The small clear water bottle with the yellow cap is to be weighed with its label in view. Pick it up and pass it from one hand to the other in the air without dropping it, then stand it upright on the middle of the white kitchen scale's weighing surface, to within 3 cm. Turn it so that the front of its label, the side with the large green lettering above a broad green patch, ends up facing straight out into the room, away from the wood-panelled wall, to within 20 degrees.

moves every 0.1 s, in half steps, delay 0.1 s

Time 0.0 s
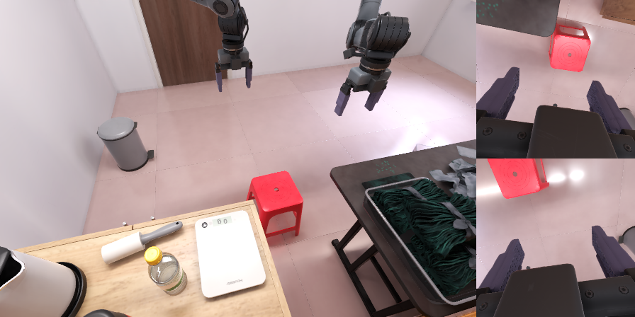C548 R496606435500600500403500476094e428523454 L589603394500600500403500476094e615577476

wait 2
Le512498494
Le520498492
Le520498490
hold
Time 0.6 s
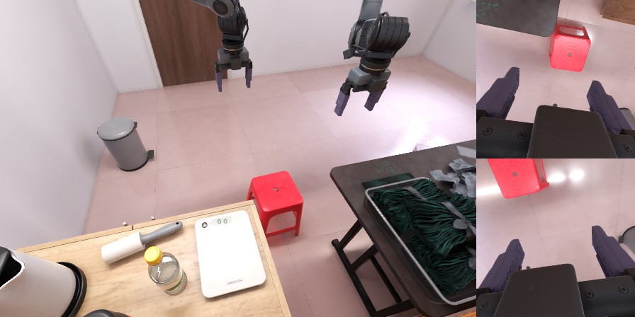C548 R496606435500600500403500476094e428523454 L589603394500600500403500476094e617577475

hold
hold
B501499498
B504492488
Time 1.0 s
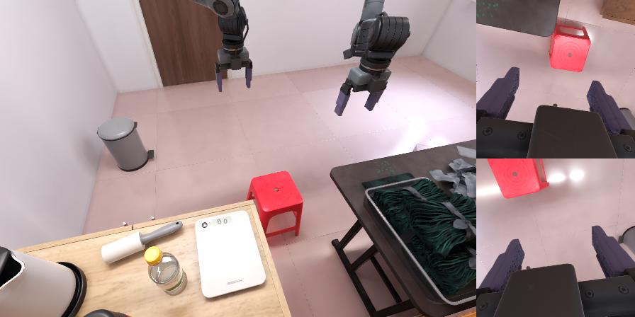C548 R496606435500600500403500476094e428523454 L589603394500600500403500476094e618577474

B509480473
B515467457
B519458444
B521453436
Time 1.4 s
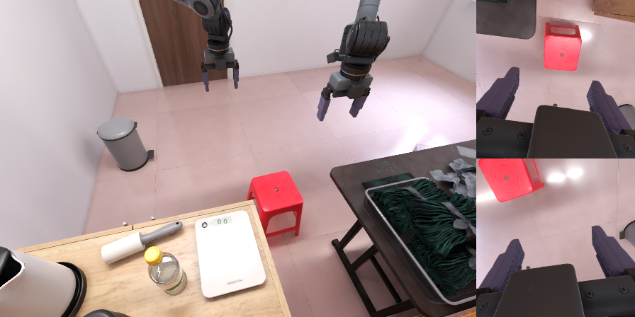C548 R480606435500600500401500486094e418523459 L569603385500600500401500486094e609577464

B522451434
B521453437
B518459445
B514469457
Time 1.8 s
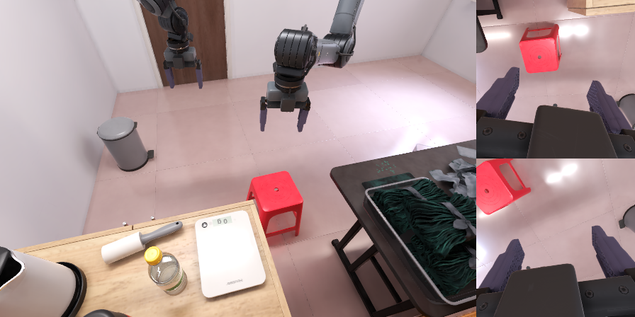C548 R452606438500600500400500503094e392523475 L530603374500600500400500503094e581577443

B509480472
B503492488
hold
hold
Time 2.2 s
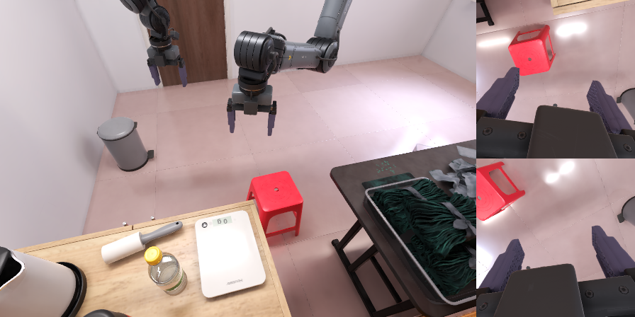C548 R437606442500600500401500512094e381523485 L509603371500600500401500512094e566577435

hold
hold
hold
hold
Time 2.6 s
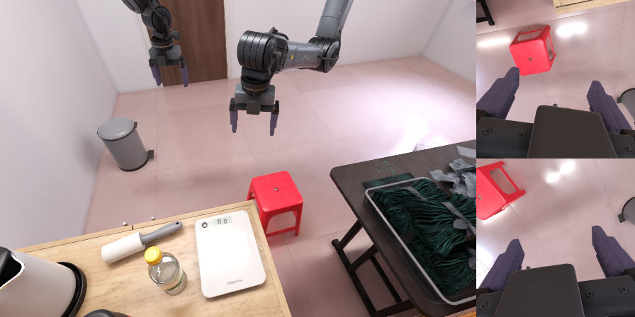C548 R438606442500600500401500512094e382523485 L510603371500600500401500512094e567577435

hold
R500508500e500508500 L500508500e500508500
R500520500e500520500 L500520500e500520500
R500534500e500534500 L500534500e500534500
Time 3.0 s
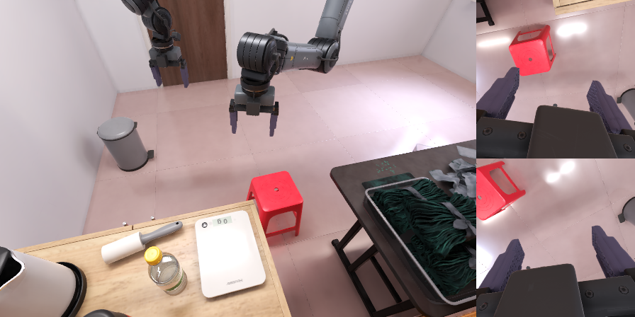C548 R438607442500600500401500512094e382524485 L510604371500600500401500512094e567577435

R500546500e501542502 L500546500e501542502
R500552500e501546502 L500552500e501544504
R500548500e501544502 L500548500e501542502
R500542500e500540500 L500542500e500540500
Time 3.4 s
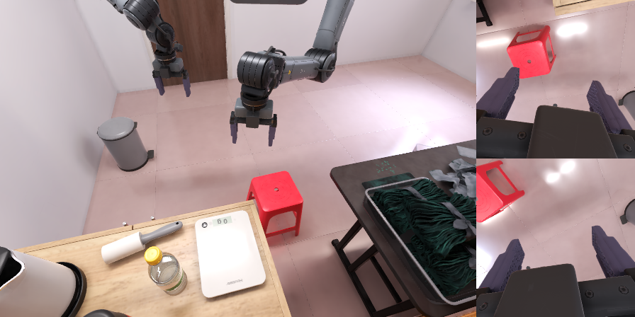C548 R438618442500600500401500512094e382533485 L510614371500600500401500512094e567586435

R500538500e500538500 L500538500e500540500
R500538500e500538500 L500538500e500540500
R500538500e500538500 L500538500e500540500
R499538498e500540500 L500538500e500540500
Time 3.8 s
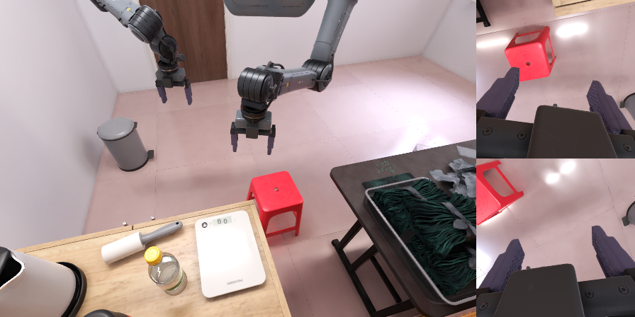C548 R438627443500600500401500512094e382542485 L510623371500600500401500512094e567595436

R499538498e500540500 L500540500e500540500
R500540500e500540500 L500540500e500540500
R500536500e500538500 L500536500e499540498
R500526500e497532499 L500524500e499536496
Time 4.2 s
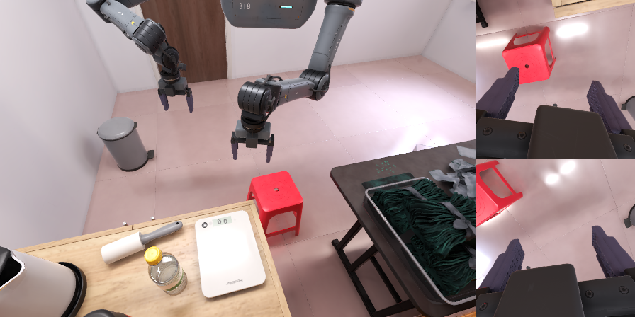C548 R438635442500600500401500512094e382551485 L510632371500600500401500512094e567604436

Re497516499 L500510500e499520496
hold
hold
L500502500
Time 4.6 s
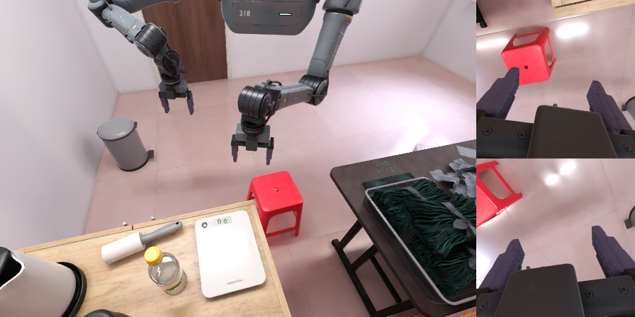C548 R438637442500600500401500512094e382555485 L510634371500600500401500512094e567608435

hold
hold
R500500489496500501500
R502496473492500501495e498498490
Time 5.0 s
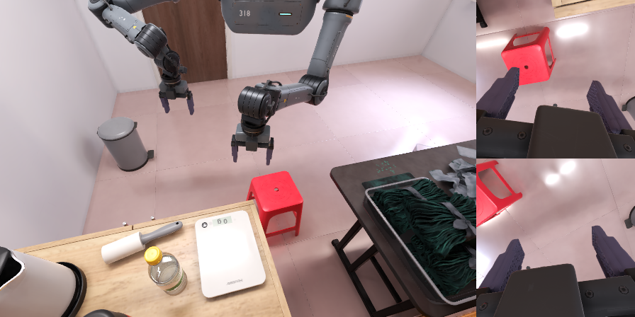C548 R438637442500600500401500512094e382555485 L510634371500600500401500512094e567608435

R504492449486502501500e500498478
R504488423477502503491e502504473
R507486403471502503500e505508468
R509484391467502504494e506510461
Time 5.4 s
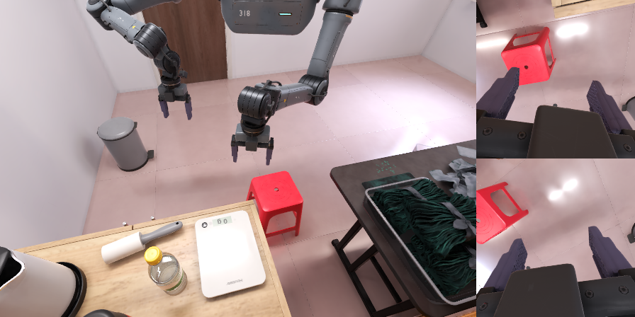C548 R439636432499599489401500513086e382556481 L510634371500600500401500512094e567608435

R508482385467502504500e509520462
R508480385465502505496e513528469
R508478385465504505500e516532470
R511478386469504504497
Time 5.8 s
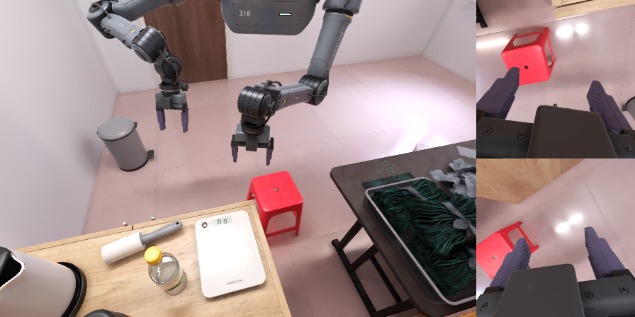C548 R441632407495594465401500515076e384560473 L510634371500600500401500512094e567608435

R513476387474502504500
R515474391478502504497
R517474392484502502500
R520474393487500501500
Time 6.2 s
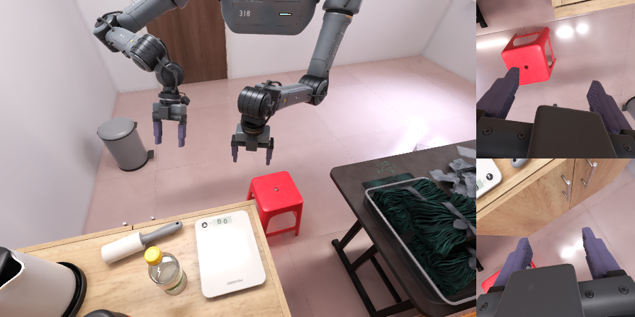C548 R444626379491584447401500517070e389568463 L510634371500600500401500512094e567608435

R521472395488500503500
R521472397490502502495
R521472395490502502500
R521472395490500502497e538500440
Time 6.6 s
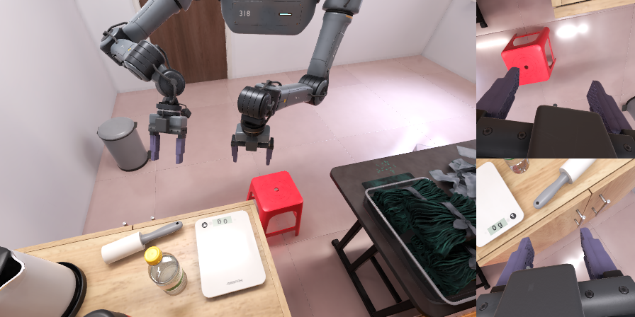C548 R448620356489579440402500518065e398574449 L510634371500600500401500512094e567608435

R520474398490500502500e537494442
R519472396490500502500e538494444
R521474395490500502500e541490445
R521472395490502502495e541484445
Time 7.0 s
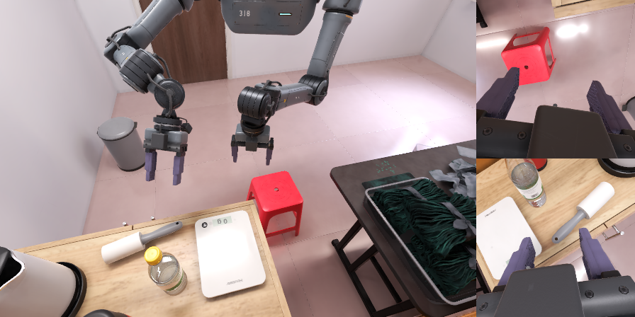C548 R452615335488575435402500518062e407574435 L510634371500600500401500512094e567608435

R521472395490502502500e543480444
R520472398489500500500e543474446
R519476406489500500500
R516478421490500502500
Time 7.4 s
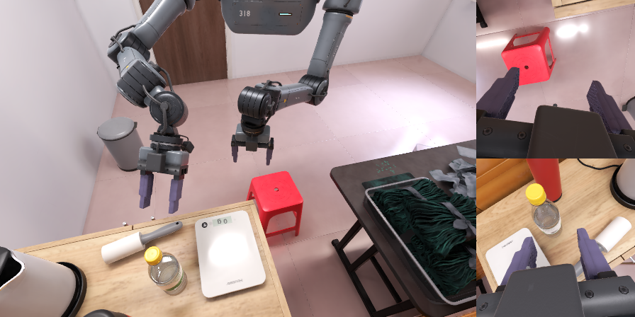C548 R457608310487570430402500519057e417569422 L510634371500600500401500512094e567608435

R512486444
R507492463496500500497
R502498482
hold
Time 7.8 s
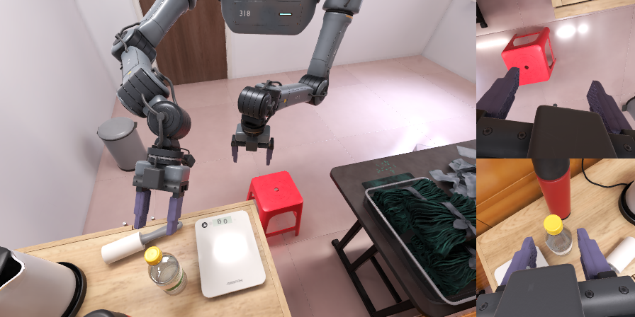C548 R459605298486567427402500519057e425565415 L510634371500600500401500512094e567608435

hold
hold
hold
hold
hold
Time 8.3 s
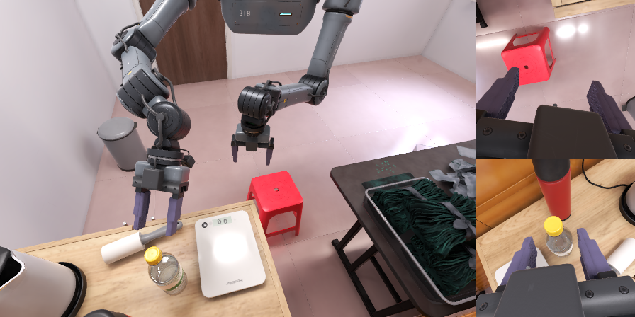C548 R459605298486567427402500519057e425565415 L510634371500600500401500512094e567608435

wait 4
R502500499
hold
hold
hold
R501510497
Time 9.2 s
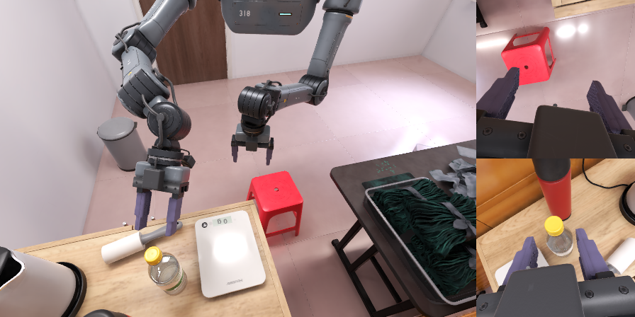C548 R459605298486567427402500519054e425565415 L510634371500600500401500512094e567608435

R501522491501500502500
R499538477
R496546463
R494544457
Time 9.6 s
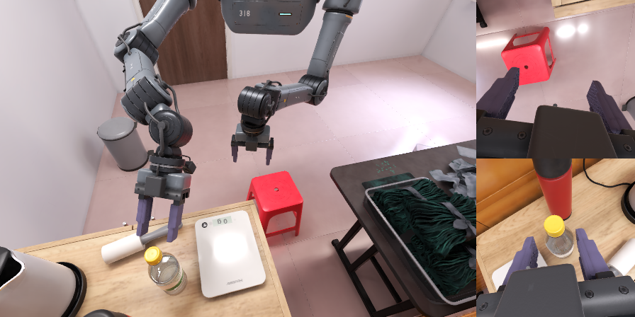C548 R459610295485567427402499519054e428565414 L510634371500600500401500512094e567608435

R493536462
R495524472
R496512484
R498504494
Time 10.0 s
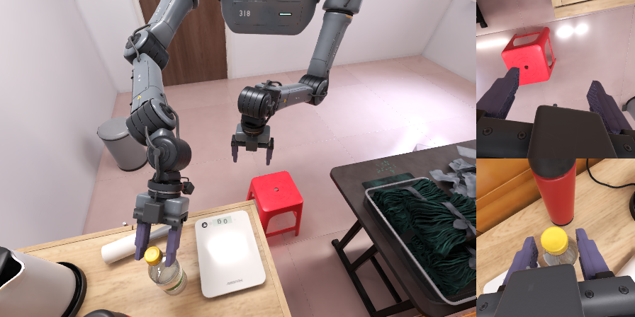C548 R458618287485567427402499519054e436565410 L510634371500600500401500512094e567608435

hold
R500502500
R500502500500500500460
R500500500500500500460
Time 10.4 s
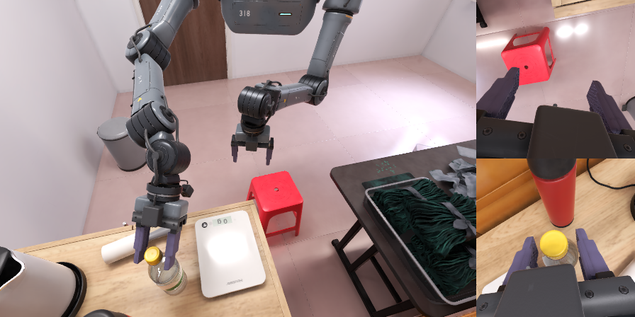C548 R457619287485567427402499519054e437565409 L510634371500600500401500512094e567608435

R500500500500500500460
hold
hold
R500500500500500500460
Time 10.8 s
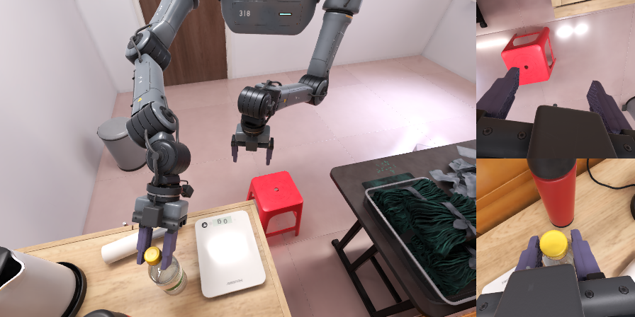C548 R457619287485567427402499519041e437565409 L510634371500600500401500512094e567608435

hold
hold
R501494502 L497500499498502501500
R501484502 L495502498496504501500
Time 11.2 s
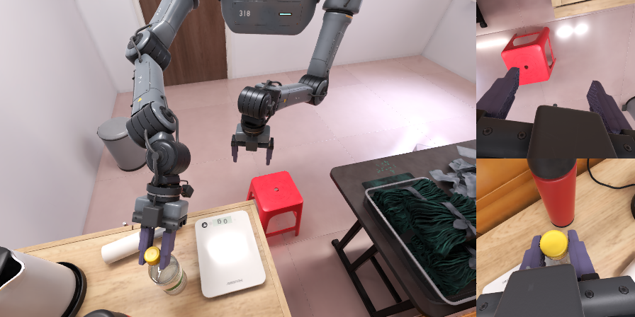C548 R457619287486567427402500519033e437565409 L510634371500600500401500512094e567608435

R501464504 L489504494492506501500
R502440506e477480501 L482506488486512501500
R506432509498496501500e473478502 L474506484480516504500
R512434508498488501500e475482503 L469508482477518507500
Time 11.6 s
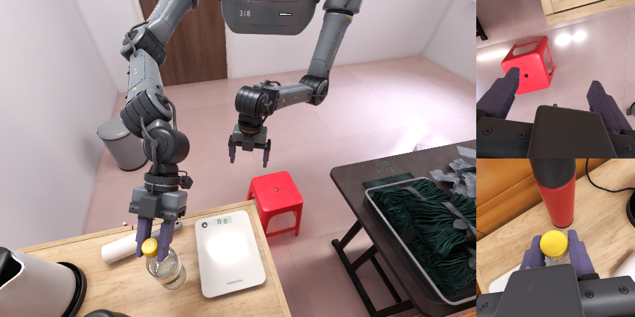C548 R458610288486567427402499519033e434563410 L507635369498600492402500520094e567609435

R517452506499480498500e478486504 L469508482477520507500
R525470503499472498500e482488503 L467508483475522508500
R528484500498466501500 L467508481475522508500
R530492501498464501500 L467508481476520510500
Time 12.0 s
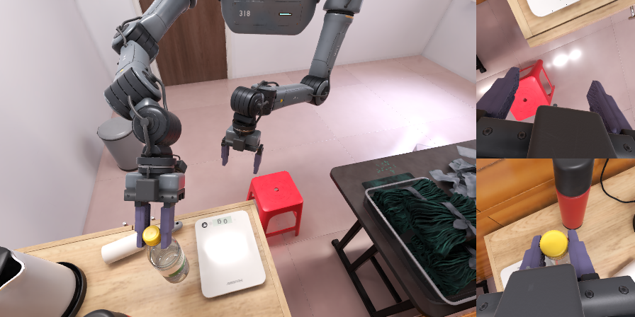C548 R462601290499567426400500501033e430559410 L500637365490596475406500535094e569610437

R531496503500462500500 L465506482477520511500
R529496503500462500500 L466506484477522511500
R525496509500462500500 L466506484477522513500
R519498520501462502500 L466506484477520513500
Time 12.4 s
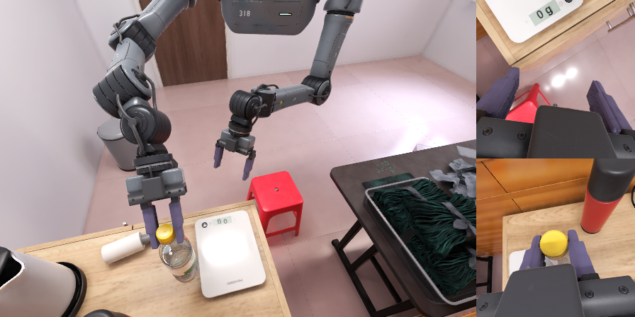C548 R469601290520567428404500473033e428558410 L492639362478589461413500549094e571611439

R513496532500462500500 L464506484478520515500
R508496542500462500500 L466504484478522515500
R504496548498462501500 L471498481481522516500
R505496550498462501500 L478490477481522516500
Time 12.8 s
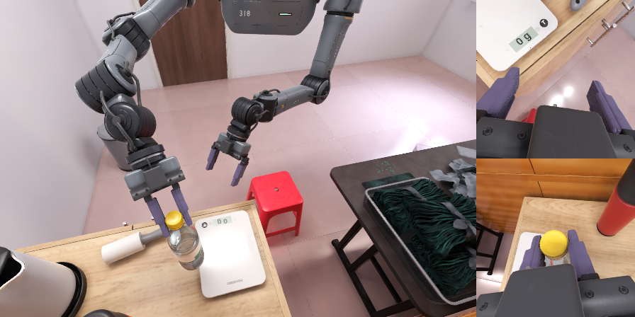C548 R472601297538567436414500449033e424557412 L486640359463580453421500561094e572613444

R503496551500462500500 L487478468481522518500
R503496551500462500500 L498466462481522518500
R503496551500462500500 L505458459484522519500
R501498551500462500500e484480504 L510456460484522519500
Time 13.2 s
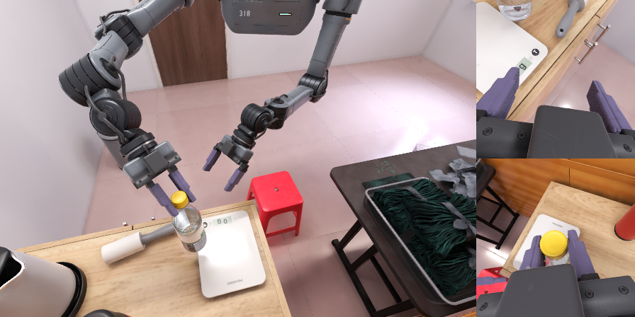C548 R473600310556567451435500424033e418556416 L483634351443565450434500575094e570613447

R501498551500462500500 L512456459486522519500
R500498554500462500500 L511456457487522520500
R500496549500464500500 L510456460487520520500
R498496544501468502500 L508460467490518517500
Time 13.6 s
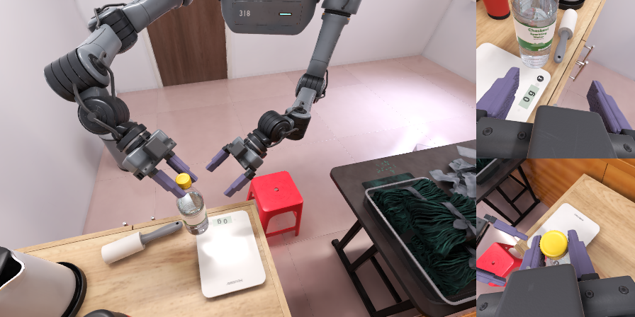C548 R473600321568566469459500409033e415552416 L485624342427550454447500585094e568612443

R499496535500476500500 L508470476493516514500
R501498523500484500500 L506480483496510510500
R501500513500490500500 L503490492498506505500
hold
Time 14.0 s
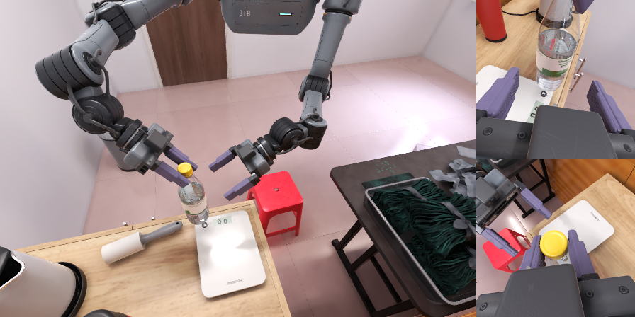C548 R473599328572567481474500403033e415549415 L487618337418541460456500590094e569609435

L499498498
hold
hold
L491504495
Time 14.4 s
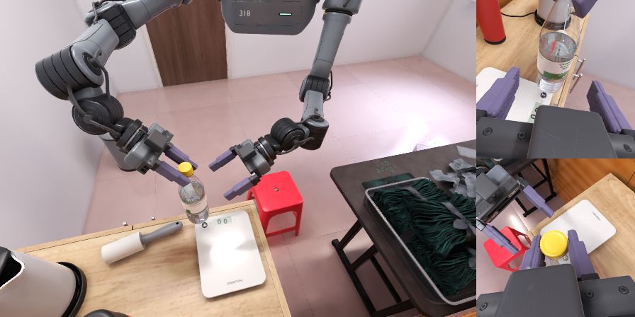C548 R473600328572567482475500403033e416548415 L487618337418541460456500590094e569608434

L480506488
L464508480
L448512473
L443514471
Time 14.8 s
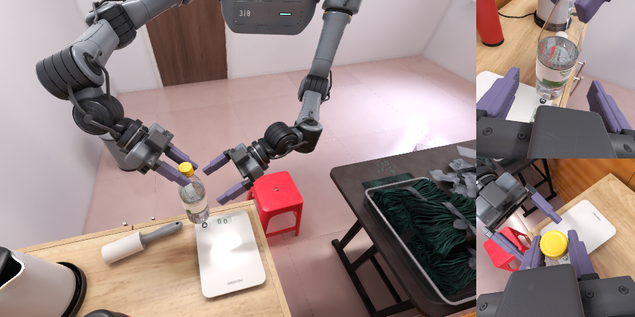C548 R473600328572567482475500403033e416548415 L481620334418541460457500590094e567607432

L446514472
L454512475
L462510481
L473508487e495486483
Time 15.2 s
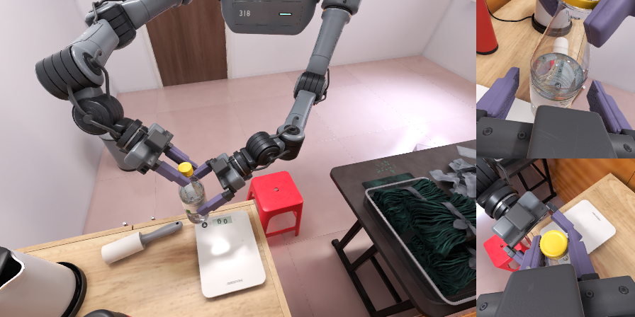C548 R473600328572567482475500403033e416548415 L469623329418541461457500590094e561601425

L484504493e505492485
Le506496493
hold
R498498501
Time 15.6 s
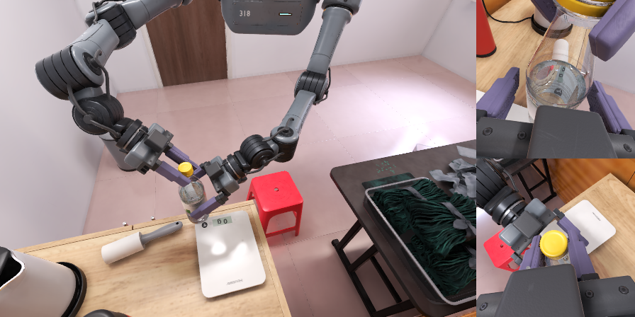C548 R473600328572567482475500403033e416548415 L467623327418541460456500590094e561599421

L499500498500498500460
L499500498500498500460
L500500500500500500460
hold
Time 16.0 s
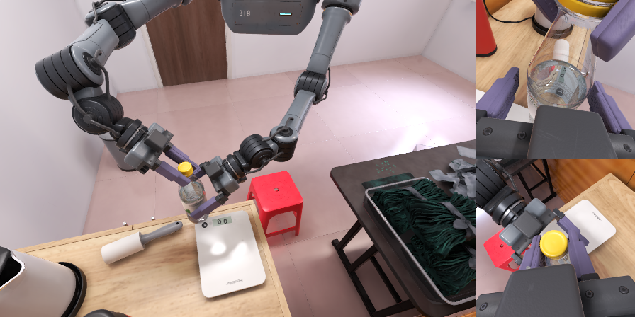C548 R473600329572567482475500403033e416548415 L466624327418541460456500590092e561599422

L500500500500500500460
L499500498500500500460
L498498501500500500490
L500498500500500500490
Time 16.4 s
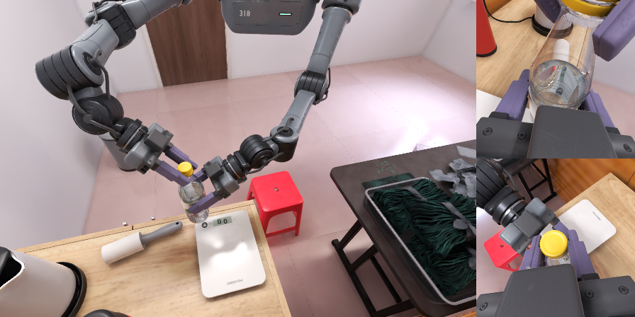C548 R473600329572567482475501403033e416548415 L467624327418541460456500590064e561599422

L500500500498500501490
L500500500497500499490
hold
hold
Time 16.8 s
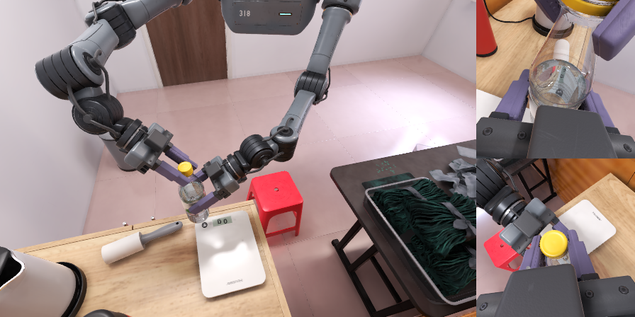C548 R473600329572567482475500403033e416548415 L467624327418541459455500590064e561599422

hold
hold
R501500497498500501521
hold
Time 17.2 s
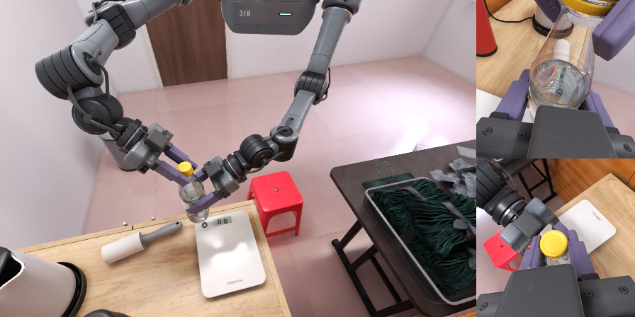C548 R473600329572567482475500403033e416549415 L467624327418541459455500590063e561599422

R499498498500500500500
R499498498 L498498501500502500500
hold
hold
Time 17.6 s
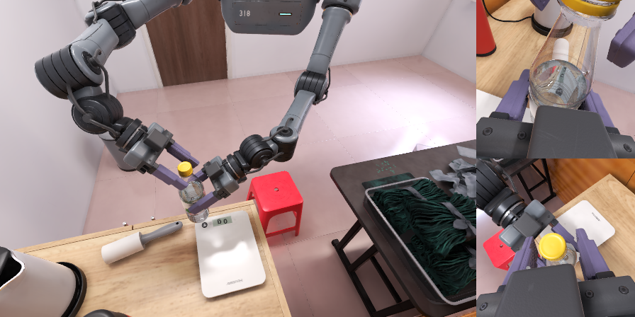C548 R473599328572567481475500403054e416548415 L466624327418541460456500590063e561599422

R496498501
R489492504
R478480504
R464466508 L500498496500498500500
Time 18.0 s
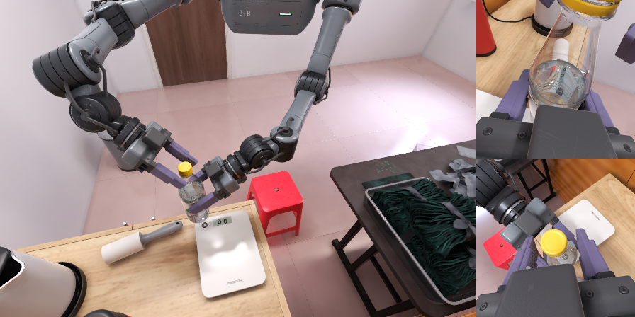C548 R472598329572567482475500403054e415548416 L467624327418541460456500590063e561599421

R452456508e472462516 L508498488500492500500
R440452506498504501500e465462520 L518498480498486501500
R439454503500508500500e473470519 L529500469498478501500
R445462496500512500500e474472517 L541498456500470500500
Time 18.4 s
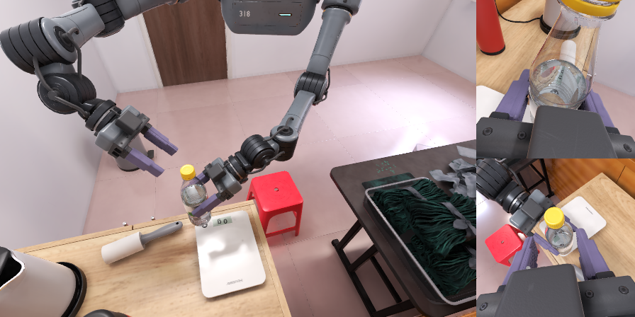C548 R460589331572567479473499404054e409542419 L469624324421540454449500586063e561600423

R456476492500512500500e479478517 L548500449500466500500
R468484491500510500500 L552500447500462500500
R482492492500506500500 L551500454500460500500
L548498464500460500500
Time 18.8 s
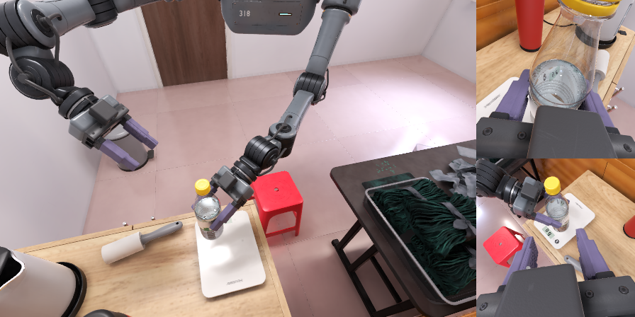C548 R452584329570567474465500406054e405537422 L480624313436541434428500570063e561602426

L544500474500462500500e496508517
L537500485500462500500e504506511
L532506489498466501500
L523516487498472501500
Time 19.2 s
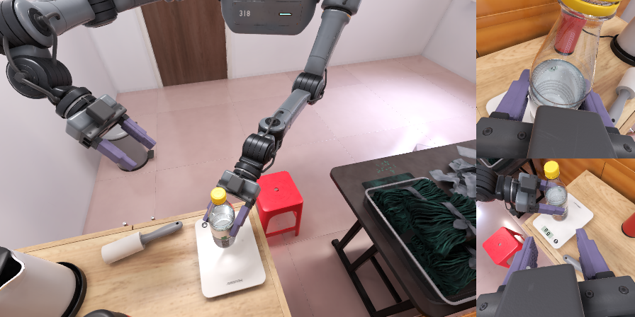C548 R451584329570567474465500406054e405537422 L489624308457541419412500547063e561604429

L510526483500480500500e494490485
L498528479500488500500e498482473
L497528477
L496520484
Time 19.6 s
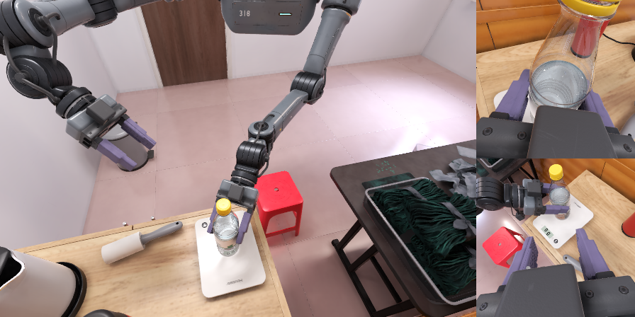C548 R451584329570567474465499406054e405537422 L491631304468540414406500535063e559601426

L497512493
hold
hold
L499498498
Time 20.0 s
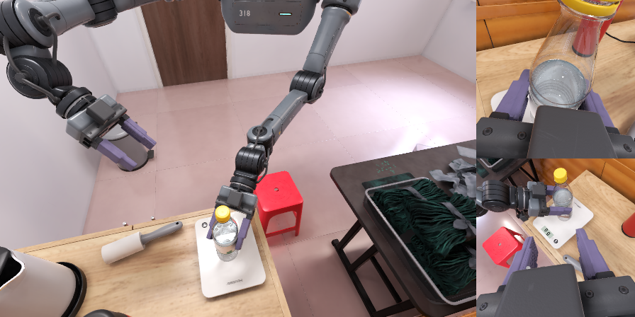C548 R451584329570567474465500406054e405537422 L491633303468541414406500535063e558599424

hold
hold
hold
hold
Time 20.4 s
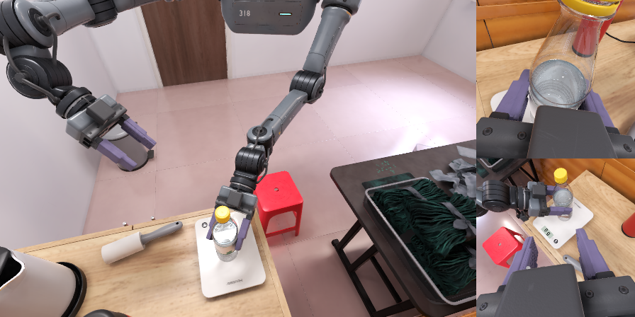C548 R451584329570567474465500406054e405537422 L491633302468541414406500535063e558599424

L500496500
hold
hold
hold
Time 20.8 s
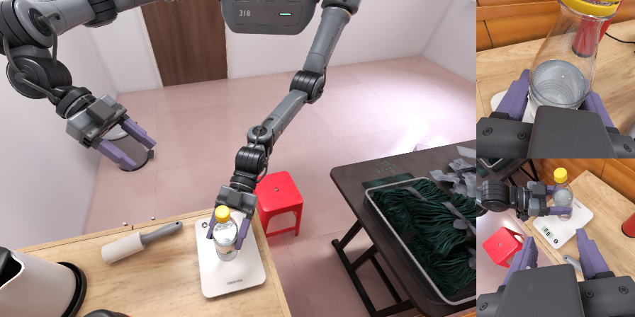C548 R451584329570567474465500406054e405537422 L491633303468541414406500535063e558599424

L502502499
L502504499
L500510500
L499514498
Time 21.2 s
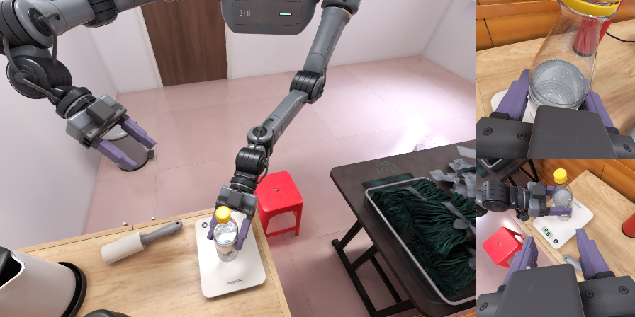C548 R451584329570567474465500406054e405537422 L491634303468541414406500535063e558599424

L499516498
L500516500
L500512500
L500506500501500502531
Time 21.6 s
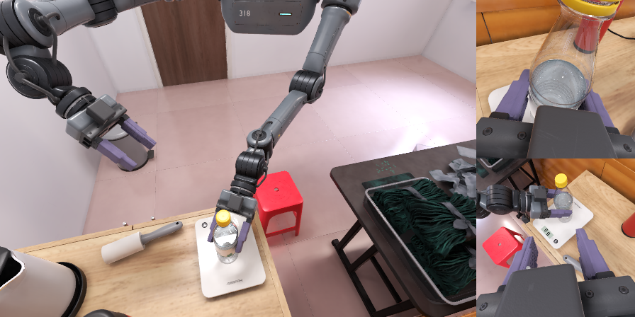C548 R451584329570567474465499406054e405537422 L491638302468541414406500535063e557599423

hold
L500502500
hold
hold
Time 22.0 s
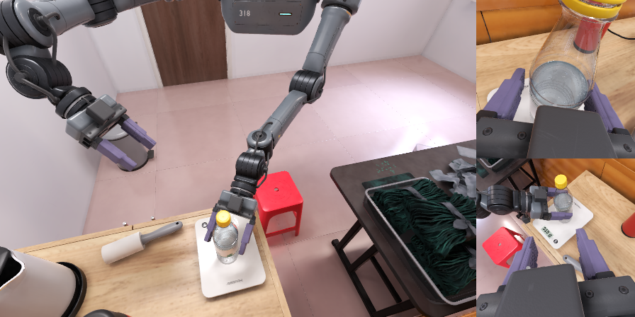C548 R451584329570567474465499406054e405537422 L491638302468540414406499535087e557599423

hold
hold
L503500507
L507496517
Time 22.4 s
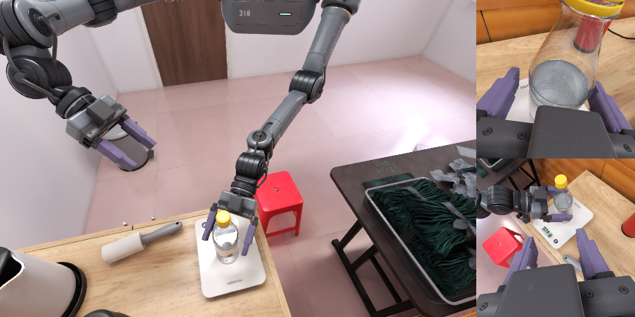C548 R451584329570567474465499406054e405537422 L491638302468540414406499535094e557599423

L512494530
L514488542
L520484557
L525482568
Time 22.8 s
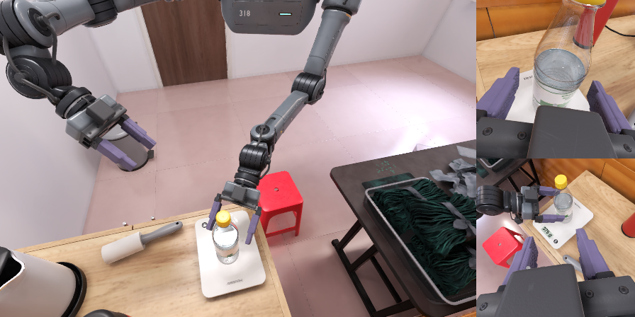C548 R451584329570567474465499406054e405537422 L494636310468541414406499535094e561604430

L528482575
L528480577
L526480571
L522484560
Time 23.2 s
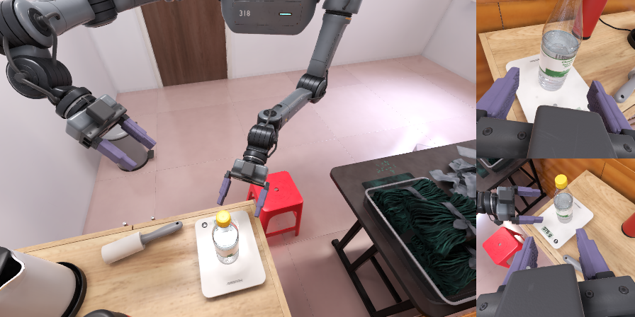C548 R451584329570567474465500406054e405537422 L499632325468541415406499535094e569612445

L514490542
L508492525
L504496511
hold
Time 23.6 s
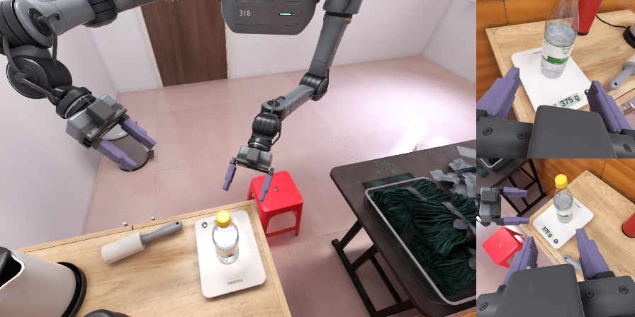C548 R451584329570567474465500406054e405537422 L503630335468541414406499535094e574615453

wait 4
L498500501
hold
hold
hold
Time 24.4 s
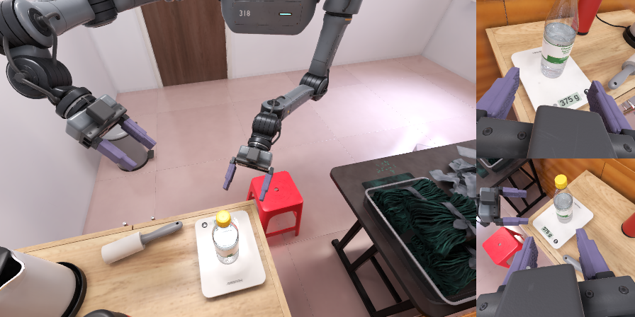C548 R451584329570567474465499406054e405537422 L503630335468541414406499535094e574615454

hold
hold
hold
hold
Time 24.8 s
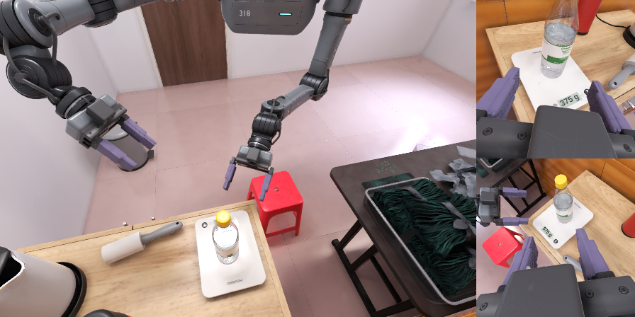C548 R451584329570567474465499406054e405537422 L503630335468541414406499535094e574615454

hold
hold
hold
hold
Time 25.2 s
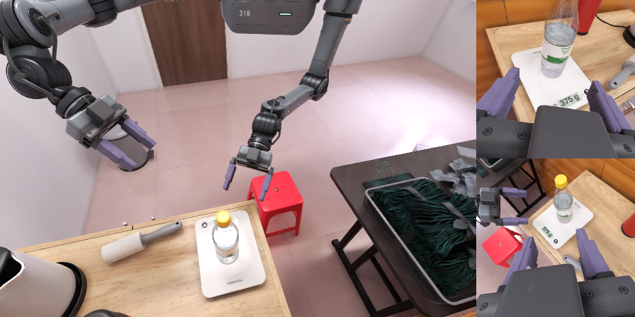C548 R451584329570567474465499406054e405537422 L503630335468541414406499535094e574615454

done
